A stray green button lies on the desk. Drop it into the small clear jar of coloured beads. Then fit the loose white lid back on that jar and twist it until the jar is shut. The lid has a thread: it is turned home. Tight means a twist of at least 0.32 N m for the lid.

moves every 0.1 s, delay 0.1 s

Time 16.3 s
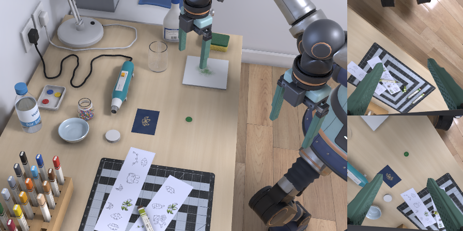C548 R522692475499600500560500420080e566645530 L569670392500600500560500420080e635631374

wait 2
R498500502500502500500
R495500505499506501500
R492500508498511502500
R489500511497515503500
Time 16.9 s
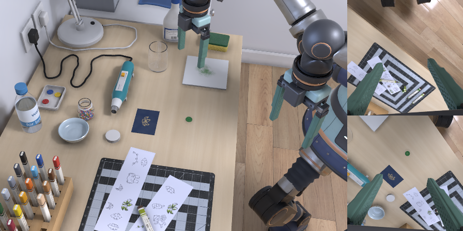C548 R520692476498600498555500416080e566645531 L569670392500600500560500420080e635631374

R486499513496518503500
R484500516495522503500
R482502520495526504500
R480504522494529504500e502518514
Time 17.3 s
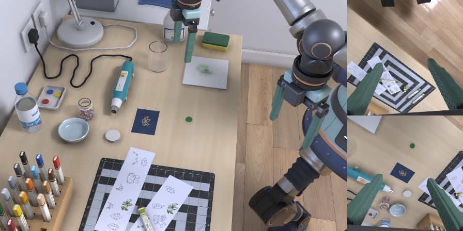C548 R513692484491599492522494403080e568650536 L569670392500600500560500420080e635631374

R479505523493531503500e501521514
R478508525492534502500
R478510526491536501500
R477513526490538500500e501524511
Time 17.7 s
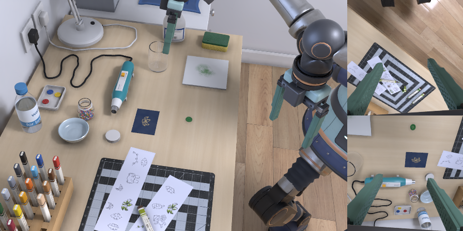C548 R504695493484598487478484404080e568657541 L569670392500600500560500420080e635631374

R476517525489540500500e498527509
R476521523489540499500e497528507
R477523520489540497500e495527504
R477525516488541496500e492529501
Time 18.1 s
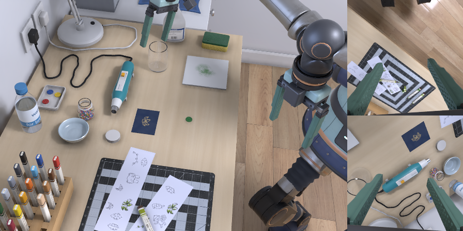C548 R493703504477596482428471437080e568669545 L569670392500600500560500420080e635631374

R477526511488540496500e491529499
R477527506489539496500e489527495
R476527501489538496500e488525492
R476527496489538495500e486525490
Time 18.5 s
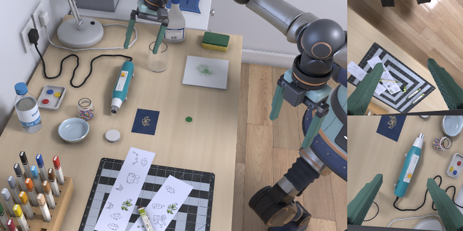C548 R483715508472594480404471495080e564681544 L569670392500600500560500420080e635631374

R477524491490536496500e484521487
R477521487491534497500e485518485
R477518484491532497500e484514483
R478515481492530497500e484510481
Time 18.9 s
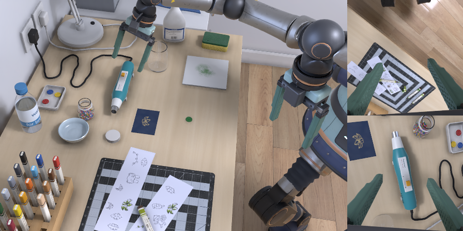C548 R473726503469593481415481549080e557691538 L569670392500600500560500420080e635631374

R479511479493528499500e484510480
R480507478493526500500e485508480
R481504477493525500500e486504480
R482500477494523501500e487502480
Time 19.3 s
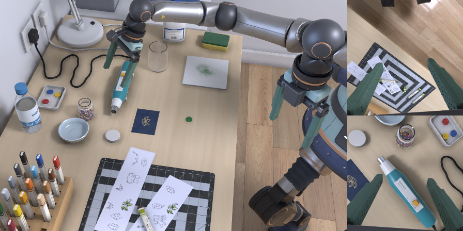C548 R464730494464592485442490581080e550696529 L569670392500600500560500420080e635631374

R483497478495520502500e488500481
R485495480496518503500e490499483
R486494482496516503500e491498484
R488493484496514503500e492496486
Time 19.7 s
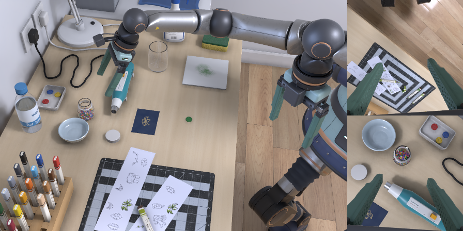C548 R458729484458590490468496595080e545696520 L569670392500600500560500420080e635631374

R490493486497512503500
R493494488498509503500
R495495491498507502500
R496496494498504501500
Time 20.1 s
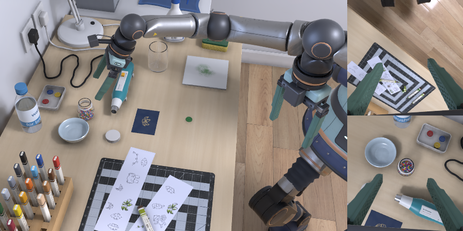C548 R454726478453588494485499599080e542695514 L569670392500600500560500420080e635631374

R498498498499502501500
hold
R500500500
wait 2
R495508501500500500469
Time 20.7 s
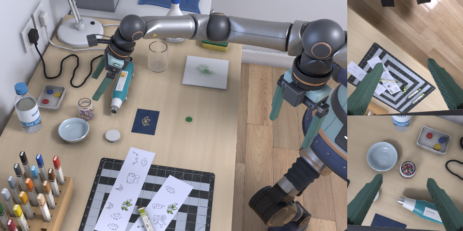C548 R453725477452588494488500599080e542695513 L569670392500600500560500420080e635631374

R490517502
R485525502
R483527502
R484526500
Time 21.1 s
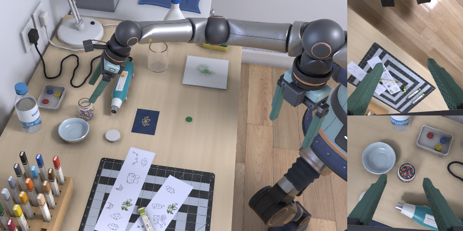C548 R449732478453588494488500599060e541696510 L569670392500600500560500420080e635631374

R487522499
R491516499
R494510500
R497505500
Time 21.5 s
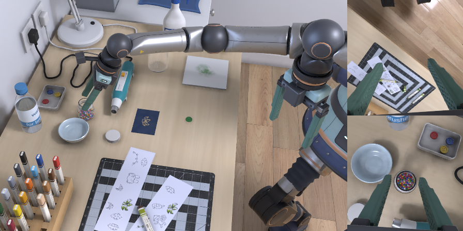C548 R444742478453588494488500599049e539698503 L569670392500600500560500420080e635631374

hold
hold
R500499500500500500460
R500500500500500500460
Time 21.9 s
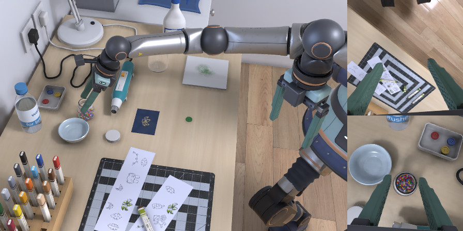C548 R443743478452588494488500599049e539698502 L569670392500600500560500420080e635631374

R500500500500500500460
R500500500500500500463
R500499500
R501492500
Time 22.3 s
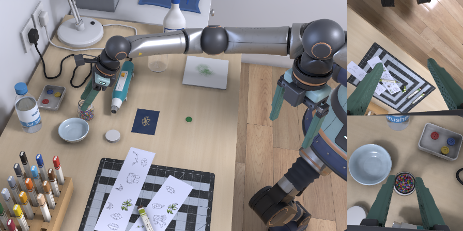C548 R443743478452588494488500599036e539698502 L569670392500600500560500420080e635631374

R502483500
R506474499
R511469497
R521470492500498500500
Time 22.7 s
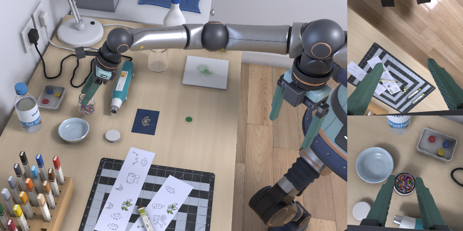C548 R445735477452588494488500599036e539696504 L569670392500600500560500420080e635631374

R533475486500496499500
R542486481500495499500
R545496479500494499500
R547501478500494499500
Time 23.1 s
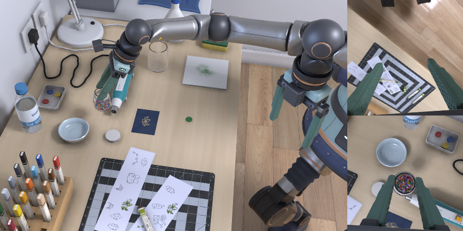C548 R459725471452587492482499598036e542695514 L569670392500600500560500420080e635631374

R547502478499495499500
R547502477499495499500
R547502477500494499500
R546502477500494499500
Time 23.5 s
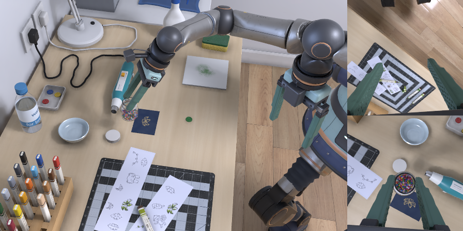C548 R480725462453587488474499597036e547696524 L569670392500600500560500420080e635631374

R547501477499495499500e504496507
R546501478499495498500
R546501478500495499500
R544503479500495499500
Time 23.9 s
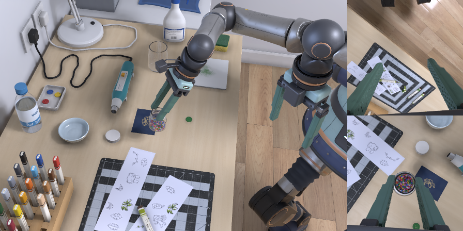C548 R503726452454588484466500594036e549695527 L569670392500600500560500420080e635631374

R542506480500494499500
R536513483500494499500
R529520486500495499500
R520524490500495500500
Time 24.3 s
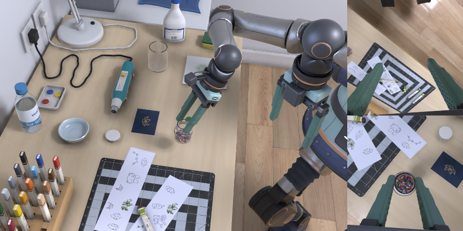C548 R517730445456588481459500591036e548697525 L569670392500600500560500420080e635631374

R514525493499495500500
R508522496
R505518498
R503513498
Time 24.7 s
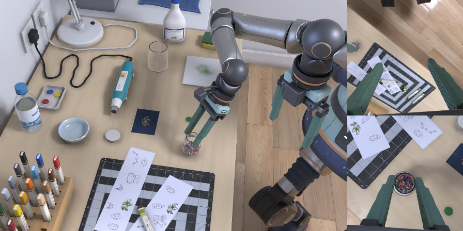C548 R523741442457588478454500589036e549700526 L569670392500600500560500420080e635631374

R502509499
hold
R500503500
hold
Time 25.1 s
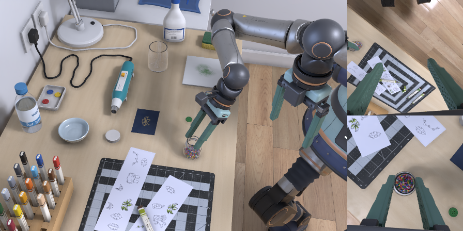C548 R523742442457587478454500589036e549701526 L569670392500600500560500420080e635631374

hold
hold
R500500500500500500500
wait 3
R499500500500500500518
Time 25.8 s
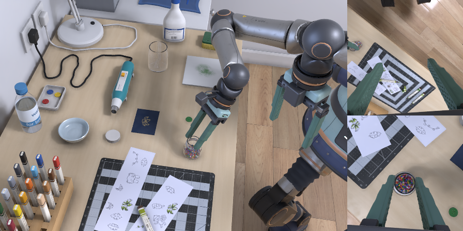C548 R523742442457587478454500589036e549701526 L569670392500600500560500420080e635631374

hold
hold
hold
R500500500500500500510
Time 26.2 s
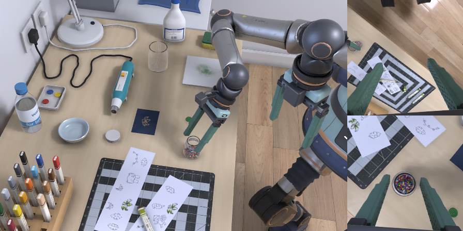C548 R523743442457587478454500589054e549701526 L569670392500600500560500420080e635631374

R500497501
R500492503501500499500
R500486506
R499482511500499499500
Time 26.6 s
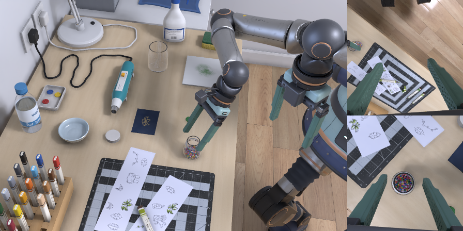C548 R523740443457588478454500589064e549700526 L569670392500600500560500420080e635631374

R500483519502494496500
R500486527505488493500
R500491531506484491500
R501497533506484491500
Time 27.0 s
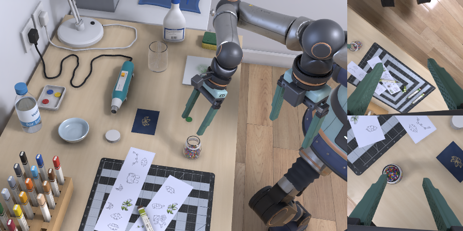C548 R523733452467592478444500583064e553694533 L569670392500600500560500420080e635631374

R501503534507484491500
R500507533507484492500
R500514530508484493500
R501521526508484493500
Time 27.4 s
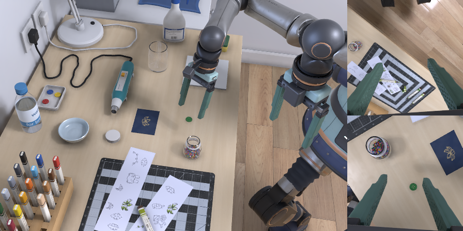C548 R523735467483597481425500566064e561686542 L569670392500600500560500420080e635631374

R501523519509484493500
R501522512509484494500
R501518508510484495500
R501513506510485496500
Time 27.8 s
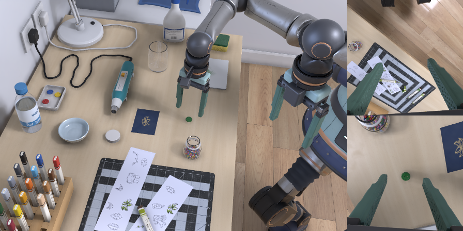C548 R523745475498600494410500544064e559689540 L569670392500600500560500420080e635631374

R501506503507490497500
hold
hold
R500509499500500501480
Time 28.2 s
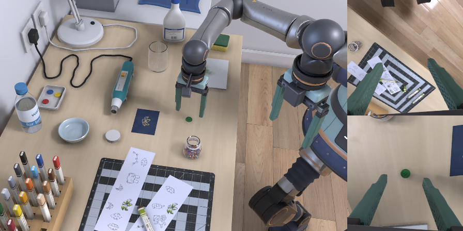C548 R523747476501600500407500536064e557691538 L569670392500600500560500420080e635631374

R500517499
R500518500
R500515500
R501510500
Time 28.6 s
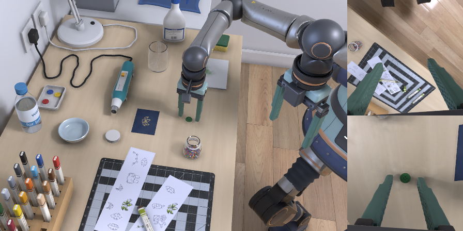C548 R523753475500600501407500535044e557692538 L569670392500600500560500420080e635631374

R500506500
R500504500
hold
hold
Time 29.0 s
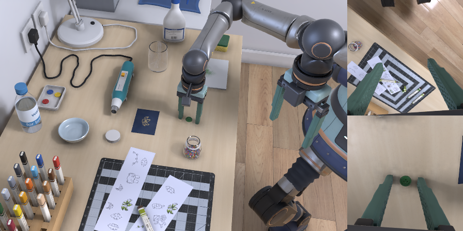C548 R523756475500600500407499536044e557692538 L569670392500600500560500420080e635631374

R500500500500500500489
R500500499500500500474
hold
R500499500
hold
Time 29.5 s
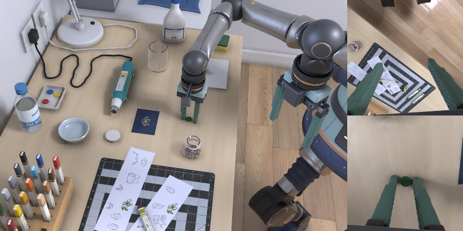C548 R523756475500600500407499535023e557693538 L569670392500600500560500420080e635631374

R500500500500500500494
hold
R500499500 L500501501501499500500
R500493499500498500500 L499506504505494500500
R500485498500495500500 L498512508510489500500
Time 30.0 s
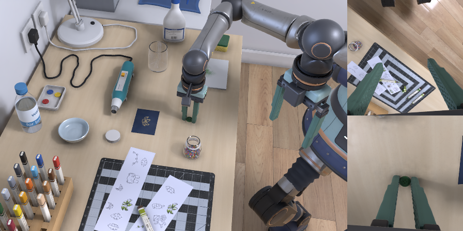C548 R523755475500600500407500535021e557693538 L569671392500600501561501421080e635631373

R499476496500494500500 L497519511513486500500e500510477
R499468495500494500500 L496524514513486500500e498516471
R500462491500494500500 L495526515513486500500e497520470
R500460485500493500500 L495526515514486500500e498522471
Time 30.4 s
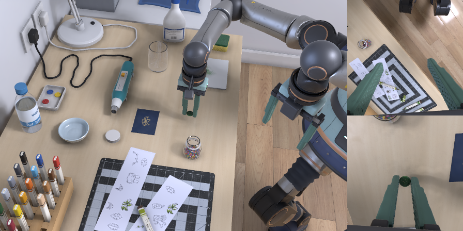C548 R523745474499600500404499528021e556692537 L567678397497598517575513435080e635635364

R499464475500494500500 L495526514514486500500e501519475
R500471466500494500500e475505466 L495526514513486500500e503516478
R500484460501494500500e476498463 L495526514513486500500e504514481
R500494457500494500500e479491465 L495525514513486501500
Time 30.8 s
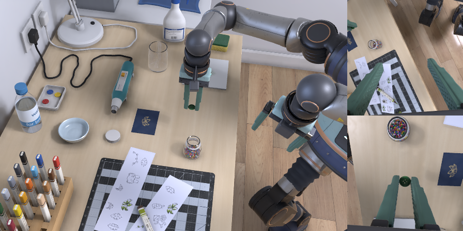C548 R524730463500600500402500518021e548694526 L565690403491593536586525456080e635643354

R500501460500494500500e484491470 L494525514513486500500
R500503467499494500500e489491477 L494525514513486500500
R500506478499494500500 L494526514513486500500
R500508487500494500500 L495523513512487500500
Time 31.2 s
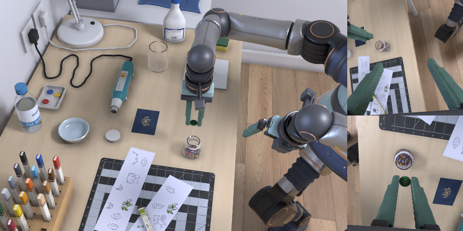C548 R524729445500600500400500508021e540690510 L562703410480583552593532485080e637651345

R500506494 L497514508507491500500
hold
L500500500500500501500
hold
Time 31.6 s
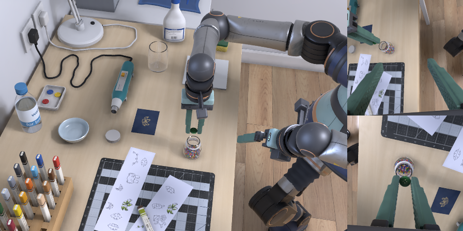C548 R524731443500600500400500504021e540691509 L561708413474578556594533498080e637653343

hold
R502508499 L497510506506494500500
R503517498499499500500 L494521511511488500500
R502518498 L493525512513486500500
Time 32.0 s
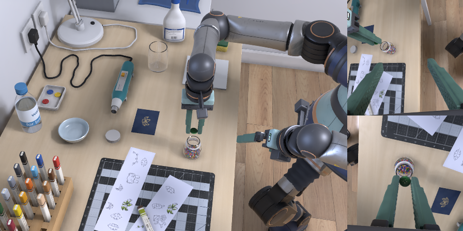C548 R525732442500600500400500504021e540692509 L560709414471576558594534502080e638654342

R501515499 L494525513513486500500
R500511500 L494525512513486500500
R500508500 L494523511512487500500
R500504500 L497514507508492500500
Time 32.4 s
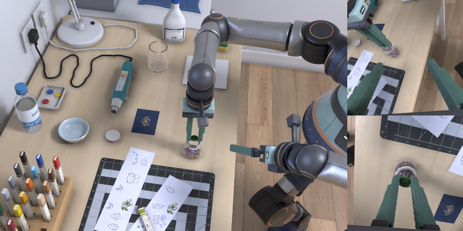C548 R525739442500600500400500503021e541694510 L557722420456562565590531531080e636662340

L499504502
hold
hold
R500500500500500500512
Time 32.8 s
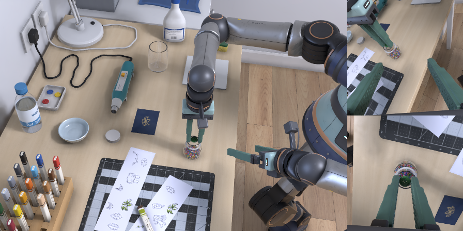C548 R525740442500600500400500503021e541694510 L556724421453559566588529537080e636663340

hold
L500500500
hold
R499499500500501500532 L499502501501498500500
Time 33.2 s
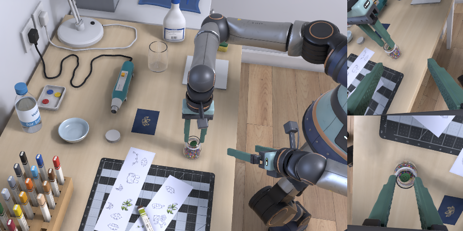C548 R525740442500600500400500503033e541694510 L556724421453559566588530537080e636663340

R496493501500507500500 L496511505505493500500
R491486502499513501500 L493520510510489501500
R481485504498515501500 L491524512512486501500
R469487507498515500500 L489523512513485500500
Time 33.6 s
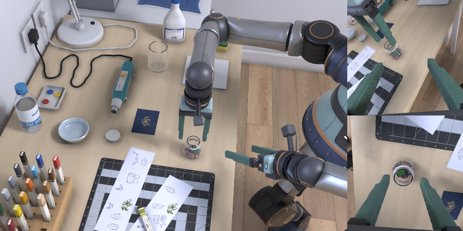C548 R522736442499600498401499516064e541693510 L554730424445552565583526550080e631665343

R459492510499515500500 L487522512513486500500
R452496511499514501500 L485521511513486500500e483526511
R449498512498515502500 L485517510513486500500e486529509
R448499513498515502500 L486513508513485501500
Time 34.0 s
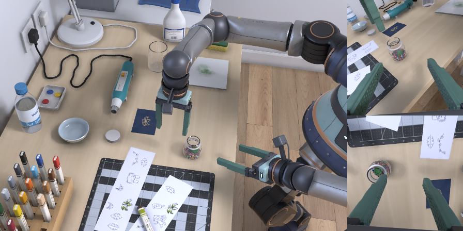C548 R506733446499600497406500535065e540692508 L549738428433541562572516568080e625672347

R449500513499515501500 L489508505512485501500
R448501512499515502500 L492505503512487500500
R451507511499514502500 L495502500507492500500
R455513510499513502500
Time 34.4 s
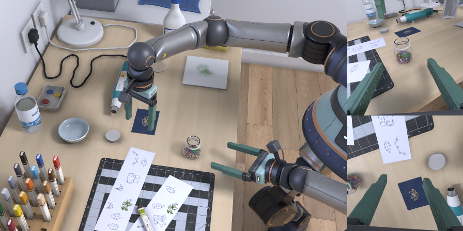C548 R484733451497600495417501556065e538690500 L544743431420529552555502583080e621684350

R464520508499514503500
R474525506499515503500
R485524503499515502500
R492519501499514502500
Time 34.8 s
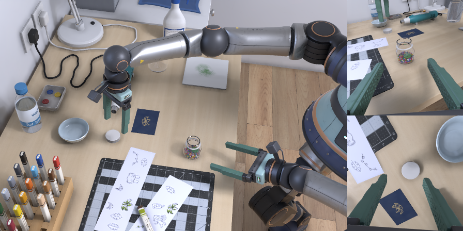C548 R469741455494600494431501572065e537689488 L543743431418528551553500585080e621685350

R497510500500509502500
R499504500500504501500
hold
hold
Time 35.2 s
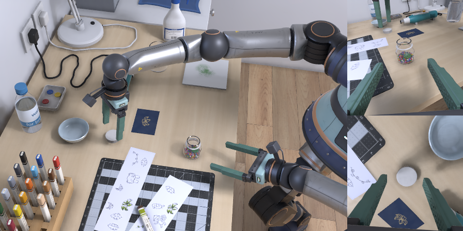C548 R467747455492599494442500582065e537692488 L543743431419528551553501585080e621685350

R500507501
R499515502
R499517501
R500514500
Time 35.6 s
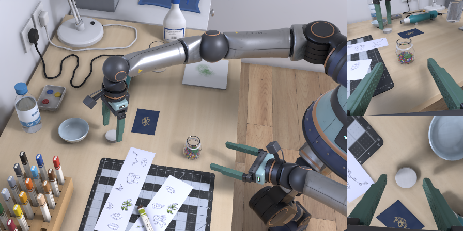C548 R466750455491599494442500582065e537693488 L543743431419528551553501585080e621685350

R500509500
R500506501 L500500501
R500503500
R500501500 L500500500
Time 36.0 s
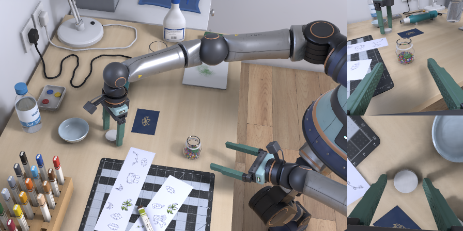C548 R466755455491599494442500582065e537695487 L543743431419528551553501585080e621685350

hold
hold
hold
hold
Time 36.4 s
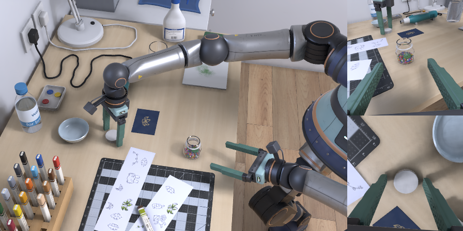C548 R466755455491599494442500582065e537695487 L543743431419528551553501585080e621685350

hold
hold
R500500500500500500460
R500500500500500500460
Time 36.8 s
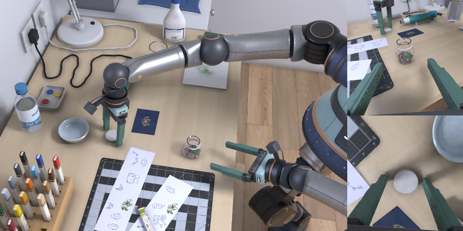C548 R466755455491599494442500582065e537695487 L543743431419528551553501585080e621685350

R500500500500500500460
R500500500500500500460
R500500500500500500460
R500500500500500500490
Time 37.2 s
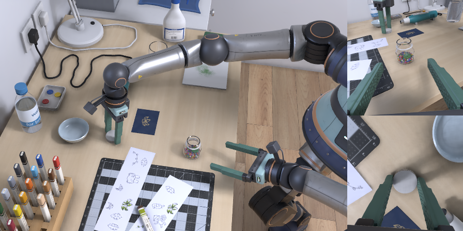C548 R466755455491599494442500582043e537695487 L543743431419528551553501585080e621685350

R500499500500499500490
R501493500500493500490
R502486499500487500500
R505477498500484500500
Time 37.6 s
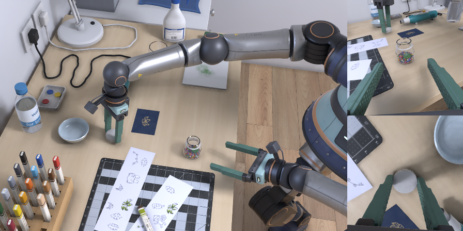C548 R467752455492599493434500575042e537694488 L543743431419528551553501585080e621685350

R508470498500483499500
R515466496500483499500
R524466494500484500500
R534473492500484500500
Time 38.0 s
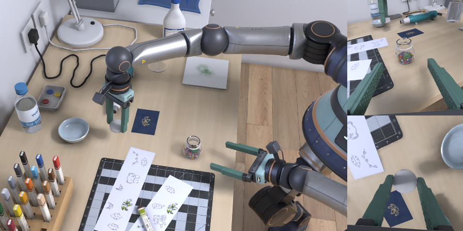C548 R472739454494599491419500558042e537690492 L543743431419528551553501585080e621685350

R541482491500483499500
R545491490500483498500
R547497489500484499500
R547501488500484499500
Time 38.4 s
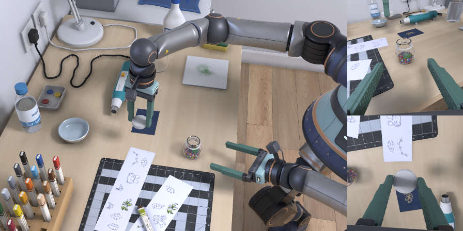C548 R489732450495599490407499536042e539690505 L543743431419528551553501585080e621685350

R546502488500483498500
R541503490500483498500
R534505492500483499500
R525507494500483499500
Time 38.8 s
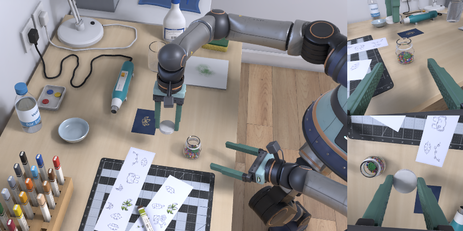C548 R508733446498599490401500512042e541692512 L543743431419528551553501585080e621685350

R515508496500484499500
R507505498499490499500
hold
R500500500500500500500
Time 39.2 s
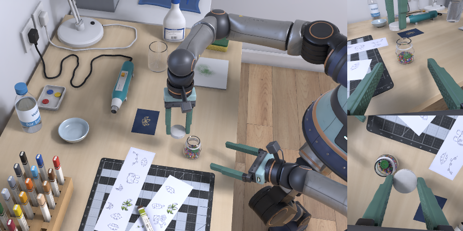C548 R513735445501599489400500493042e542693514 L543743431419528551553501585080e621685350

hold
hold
hold
hold
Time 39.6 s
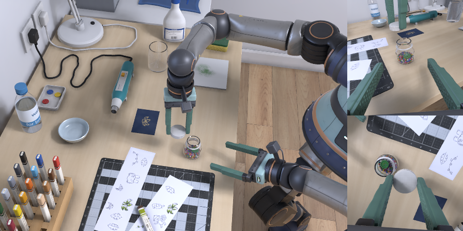C548 R513735445501599490400500493042e542693514 L543743431419528551553501585080e621685350

hold
R511502497
R521503495
R522503495
R518503496
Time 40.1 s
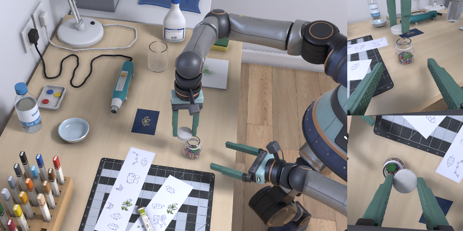C548 R519736444501599490400500493042e542693515 L543743431419528551553501585080e621685350

R514502497
R510502498
R505504499
R501506499
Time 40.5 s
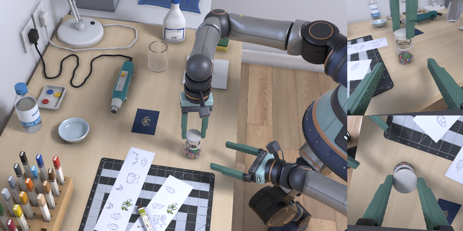C548 R525737443501599490400500493042e543694516 L543743431419528551553501585080e621685350

R500506500
R500505500
R500505500
R500506500
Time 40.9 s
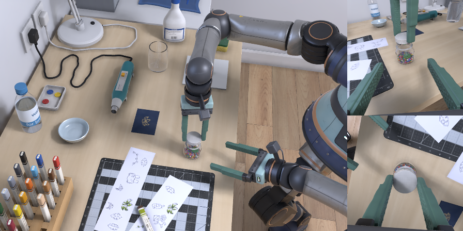C548 R525740442501599490400500493042e543695516 L543743431419528551553501585080e621685350

R500507500
R500509500
R500509501
hold
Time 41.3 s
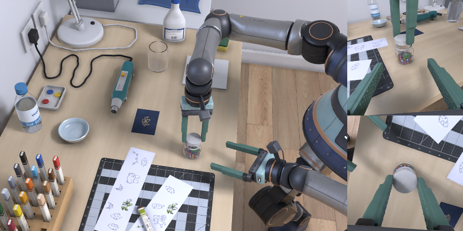C548 R524740442500599488400499493043e543695516 L543743431419528551553501585080e621685350

R501508501
hold
hold
R501502501
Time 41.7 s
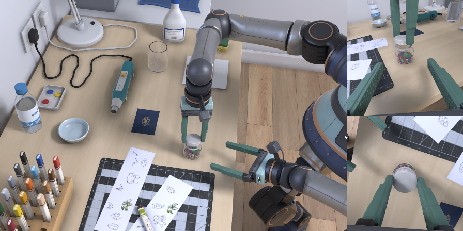C548 R524741442500599488400499493043e543695516 L543743431419528551553501585080e621685350

R501497501e499496499
R500496500e499495499
hold
R499502499
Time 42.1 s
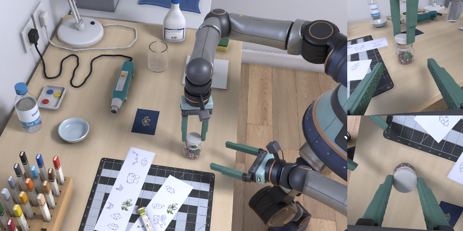C548 R525740442501599490400500493042e543694516 L543743431419528551553501585080e621685350

R499505499
R500506500
R500506500
R501505501
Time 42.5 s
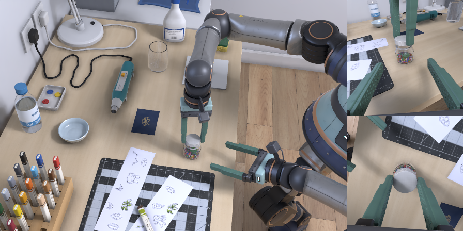C548 R524741442501599490400500493043e543694516 L543743431419528551553501585080e621685350

hold
R500505501
hold
hold
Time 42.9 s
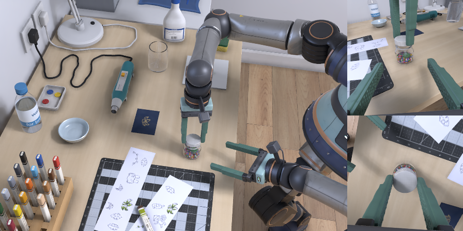C548 R524741442500599489400500493042e543694516 L543743431419528551553501585080e621685350

R500503501
R500500501500500500516
hold
hold
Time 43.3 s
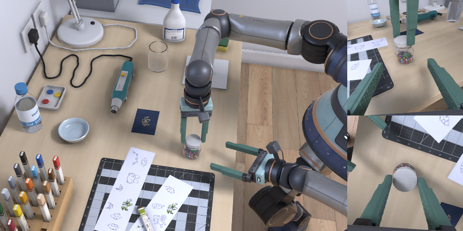C548 R524741442500599490400500493050e543694516 L543743431419528551553501585080e621685350

hold
R500500500501499500500 L499501501501500500486
R500500499506494500500 L491503505
R500501498510487501500 L482506510
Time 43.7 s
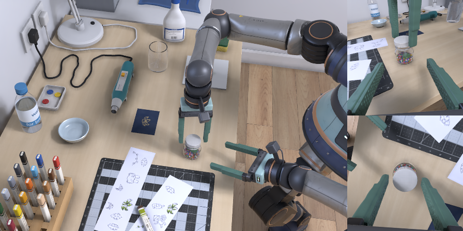C548 R524741442501600491400500491058e543694516 L543743431419528551553500585073e621685350

R500501499508471502500 L473510517e486511523
R500500500503456501500 L467513522
R500499500500450500500 L468511521
R500500500500449500500 L474509517
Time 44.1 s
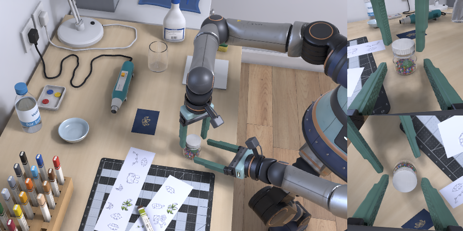C548 R524741442500600500417500444058e541695510 L530748439419528551553500585066e615691359

R501501500500448500500e500496500 L481507513
R500501500500448500500 L487505509
R500500500500448500500 L493502504
R500500500500448499500
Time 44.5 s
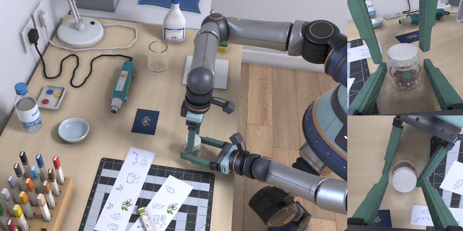C548 R524741442500600500481500402058e541694510 L522750443419528551553500585066e612697367

R500500500500448499500
R500500500500451500500
R500500500500470501500
hold
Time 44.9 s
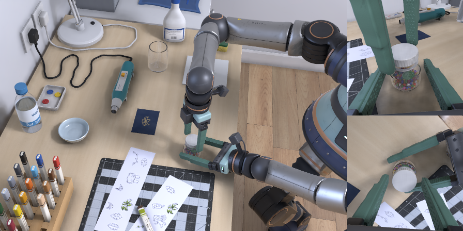C548 R525741442500600500551500414058e541694510 L522750443419528551553500585066e612698368

R500500500500499500500
hold
hold
hold
hold
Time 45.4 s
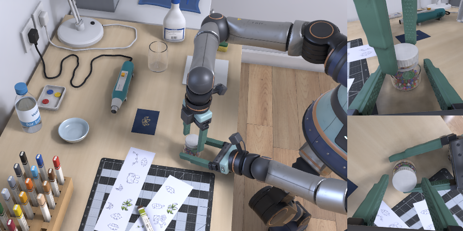C548 R525741442500600500554500416058e541694510 L522750443419528551553500585066e612698368

R501500501500500500496 L500500500500500500460
R502500502500500500460 L500500500500500500460
R501500502500500500460 L500500500500500500460
R500500501500500500460 L500500500500500500460
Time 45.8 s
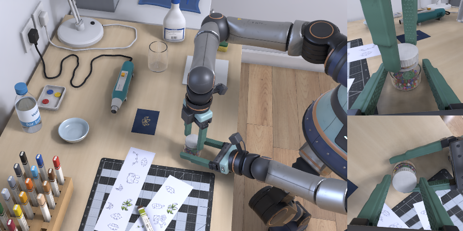C548 R525741442500600500554500416046e541694511 L522750443419528551553500585057e612698368

R500500500500500500490 L500500500500500500460
R500500500500500500490 L500500500500500500490
R500502500500500500490 L500500500500500500490
R500504500500504500500 L500500500500500500490
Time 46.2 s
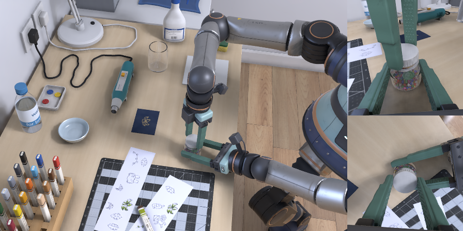C548 R525741442500600500554500416043e541694511 L522750443419528551553500585049e612698368

R500504500500523500500
R500504500500543500500
R500504501500552500500
R500504501500555500500
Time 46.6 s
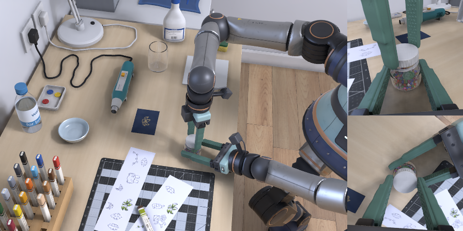C548 R525741442500600500524500403043e541694511 L522750443419528551553500585049e612698368

R500504501500555500500e500499500
R499504502501556500500
R500504502501556500500
R500504502500555500500
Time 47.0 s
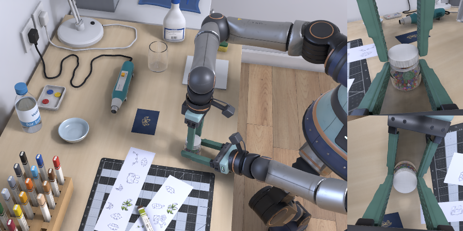C548 R525742442500600500445500416043e541694510 L522750443419528551553500585049e612698368

R500504502500554500500
R500504502501555500500
R500504502501555499500
R501504502500555500500
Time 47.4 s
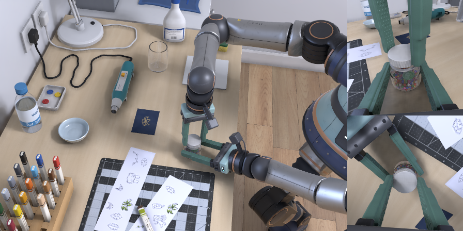C548 R525742442499600500401499483043e541695510 L522750444419528551553500585049e612698368

R501504502500556500500
R501504502501556499500e500500500
R501504502501555499500e500499501
R502504502500555500500
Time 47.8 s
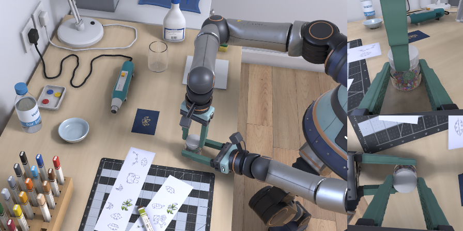C548 R525742442500600500420500560043e541696510 L522750444419528551553500585049e612698368

R502504501500555500500
R502504501501555499500
R502504500500555499500
R502504500500554499500
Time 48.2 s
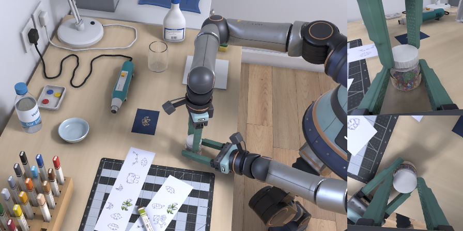C548 R524742442499600500490500599043e541696510 L522750444419527551553500585049e612698368

R502504500500547499500
R502504500500541499500
R502504500500533500500
R502504499500527500500
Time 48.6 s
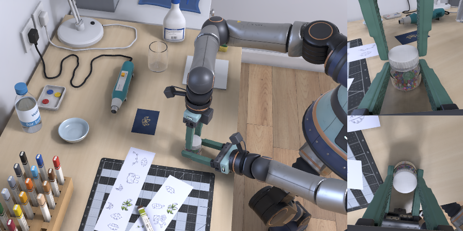C548 R525742443500600500557500582043e541697510 L522750443419528551553500585049e612698368

R501504499500523499500
R501504499500520499500
R501504499500513500500
hold
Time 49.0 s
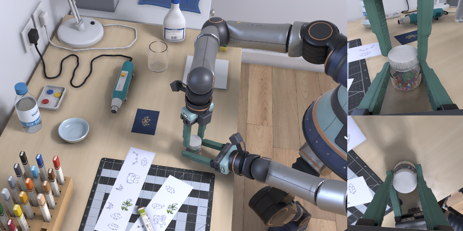C548 R525742443500600500581500559043e541697510 L522750443419528552555500584049e613698367

hold
hold
hold
hold
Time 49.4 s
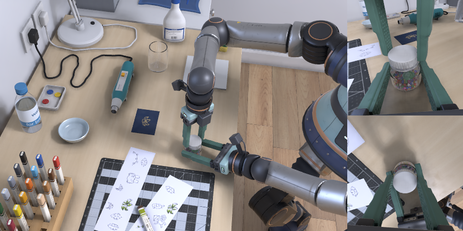C548 R525742443499600500582500557043e541697510 L522750443419528553555500584049e613698367

hold
hold
R501504499500503499515 L498500499500498500519
R501502499
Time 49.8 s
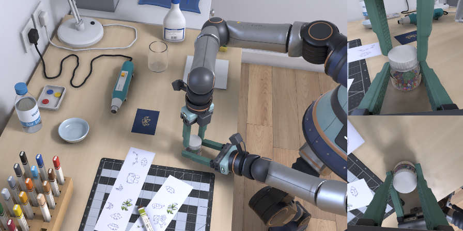C548 R525742443499600500582500557043e541697510 L522750443419528552555500584049e613698367

R501500500500502500500 L499501500
hold
R500499500500497500500 L502500500
R500500500500478500500 L508497494
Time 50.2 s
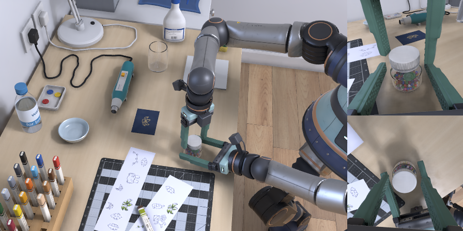C548 R525742443500600500583500555058e541698510 L522750443419528551553500585068e612698367

R500500500500458500500 L517494488e505487483
R500500500500450500500 L527491482e508482476
R500500500500450500500e500495502 L533489477e513480470
R499499500501463504500 L536489474e517483467
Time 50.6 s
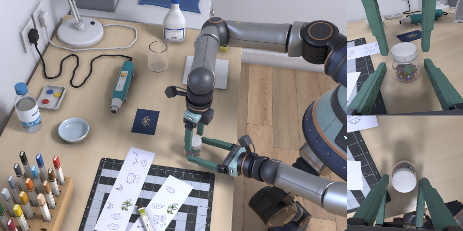C548 R525742443500600500545500589058e541697510 L529748439418528551553500585068e615693361

R498500500501477509500 L536488473e520485467
R498501501501484511500 L535490470e524487466
R499500501501486511500 L533492468e527489467
R499500501500486511500 L530494466e531493467
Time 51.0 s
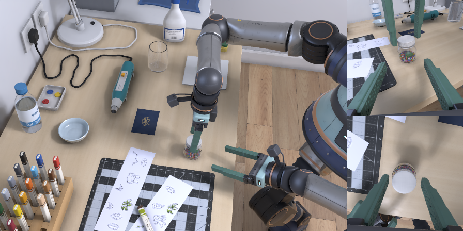C548 R524742443487599500502500600058e542695512 L547742425418528551553500585068e627684343

R499500500499485510500 L528496464e535498468
R499500500499485510500 L527496463e540499468
R499500499498486511500 L526496464e542499471
R500500500497486511500 L521498470e538501477
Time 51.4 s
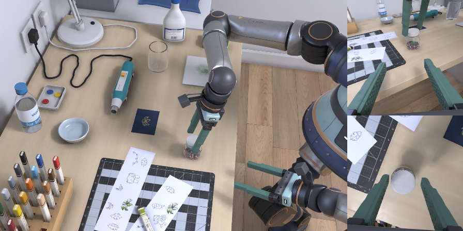C548 R524742443473596495482500598058e543695516 L559740412418528551553500585068e640683333

R499500499497486510500 L515499479e528501485
R499501498496485510500 L508500489e515502493
R499500498496486509500
R500500499498492505500 L499500500
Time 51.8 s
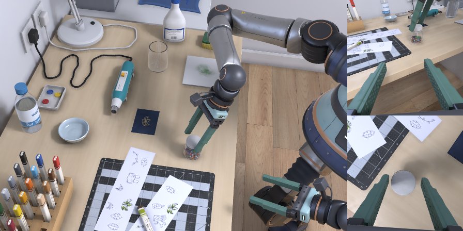C548 R523742442460590483461500592058e547694524 L566740402419527551553500585068e652683326

hold
hold
R500500500499500500500 L500500500
hold
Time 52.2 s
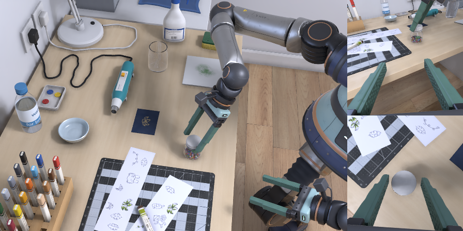C548 R523742442458588479454499589058e548694526 L566740402419527551553500585068e652683326

R500500500500500500500
hold
hold
R500500499500500500495
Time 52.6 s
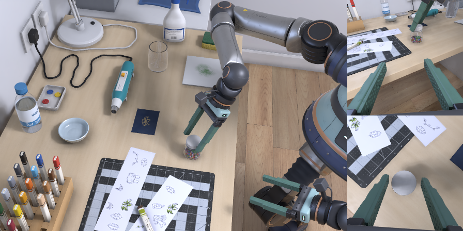C548 R523742442458588478454500589058e548694526 L566740402419527551553500585068e652683326

R500500497500500500460
R500500498500500500460
R500500499500500500460
R500500500500500500490
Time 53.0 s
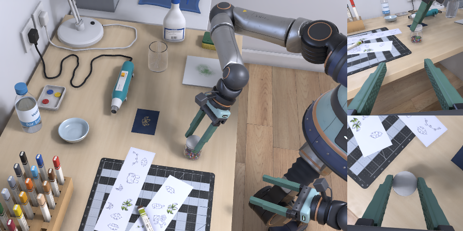C548 R523742441458588478454500589043e548694526 L566740402419527551553500585068e652683326

R500499500500500500490
R499492501500500500490
R496484502
R492475504500502500500
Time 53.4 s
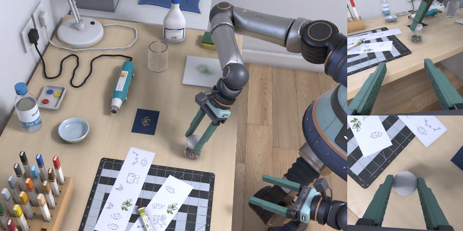C548 R523740441458588478454500589042e548693526 L566740402419527551553500585068e652683326

R486470507500505500500
R476471511500506500500
R466475516501505500500
R459485520501505501500
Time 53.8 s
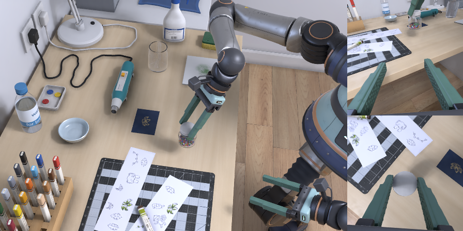C548 R517729444457588480459500591042e548691526 L566740402419527551553500585068e652683326

R455495522500505501500
R454500523500505501500
R454500523500505501500
R454500522500505501500
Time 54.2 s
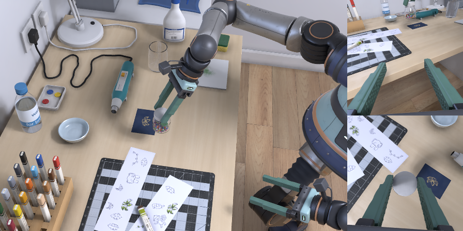C548 R498725453455588484466500594042e549690528 L566740402419528551553500585068e652683326

R454501522500505500500
R454501523500506500500
R454500522500506501500e493499489
R454500522500505502500e491497486
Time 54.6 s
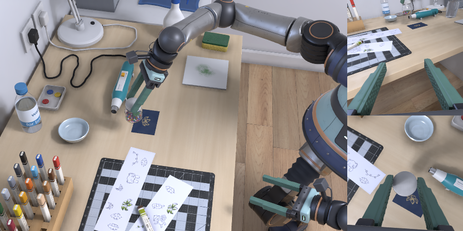C548 R477726463455588487473500596042e547690525 L566740402419528551553500585068e652683326

R455500522500505501500
R456501522500505501500
R457503520501505501500
R463511517501505501500
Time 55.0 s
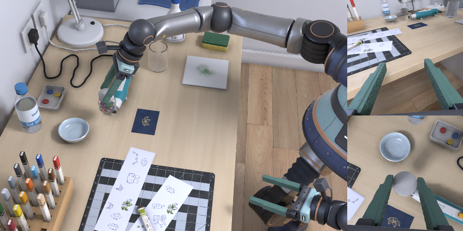C548 R458726473454588490481501598042e543690517 L566740402419527551553500585068e652683326

R471520512500505501500
R481525507
R489525502501501501500
R494522500
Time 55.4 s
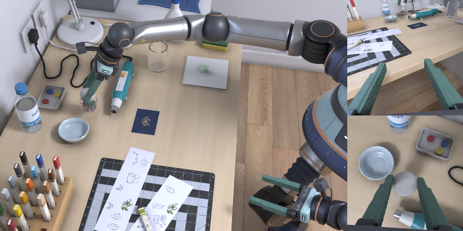C548 R445734478453588494487500599042e539691507 L566740402419528551553500585068e652683326

R497518500
R498513499
R498510499499500500511
R499505500
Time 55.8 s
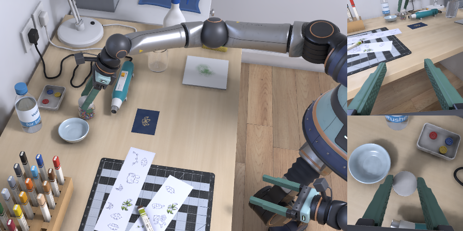C548 R443742478453588495487499599042e539694504 L566740402419527551553500585068e652683326

hold
hold
hold
hold
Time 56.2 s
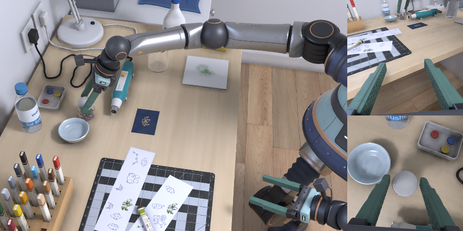C548 R443744478453588494487500599053e539694504 L566740402419527551553500585068e652683326

R501498500
R505490501
R511479501
R519468502
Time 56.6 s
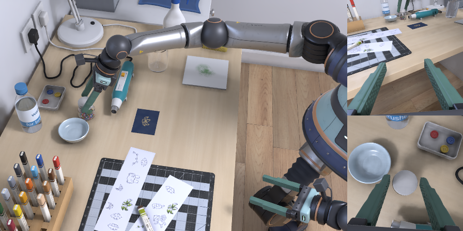C548 R444742478453588494487500599053e539694506 L566740402419527551553500585068e652683326

R526461502
R530461503
R529465503
R524473502
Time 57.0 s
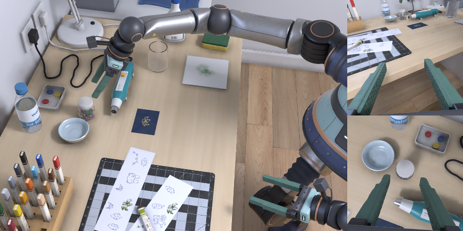C548 R454726480452588494487500599053e543690517 L566740402419527551553500585068e652683326

R517481501
R508491501
hold
R500500500
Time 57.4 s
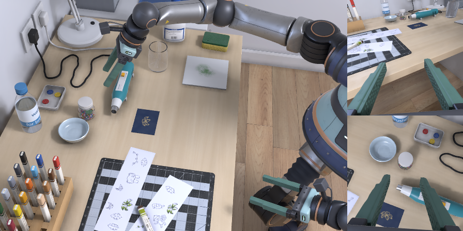C548 R461717481452588494487500599053e546687523 L566740402419527551553500585068e652683326

hold
hold
hold
hold
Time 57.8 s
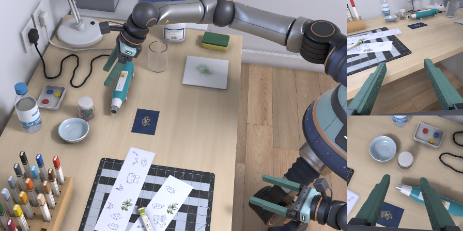C548 R461717481453588494487500599053e546687523 L566740402419527551553500585068e652683326

hold
hold
hold
hold
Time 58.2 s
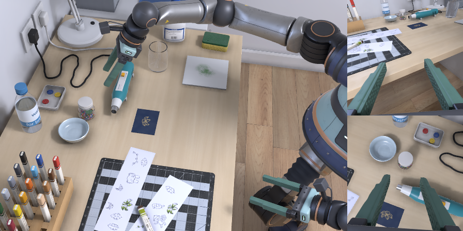C548 R461717481453588494487500599053e546687523 L566740402419527551553500585068e652683326

hold
hold
hold
hold
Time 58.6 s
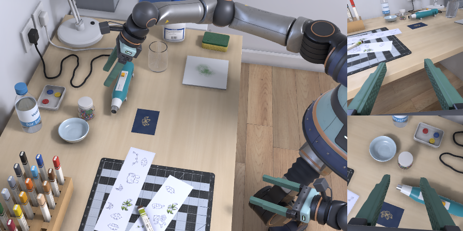C548 R461717481453588494487500599053e546687522 L566740402419527551553500585068e652683326

done
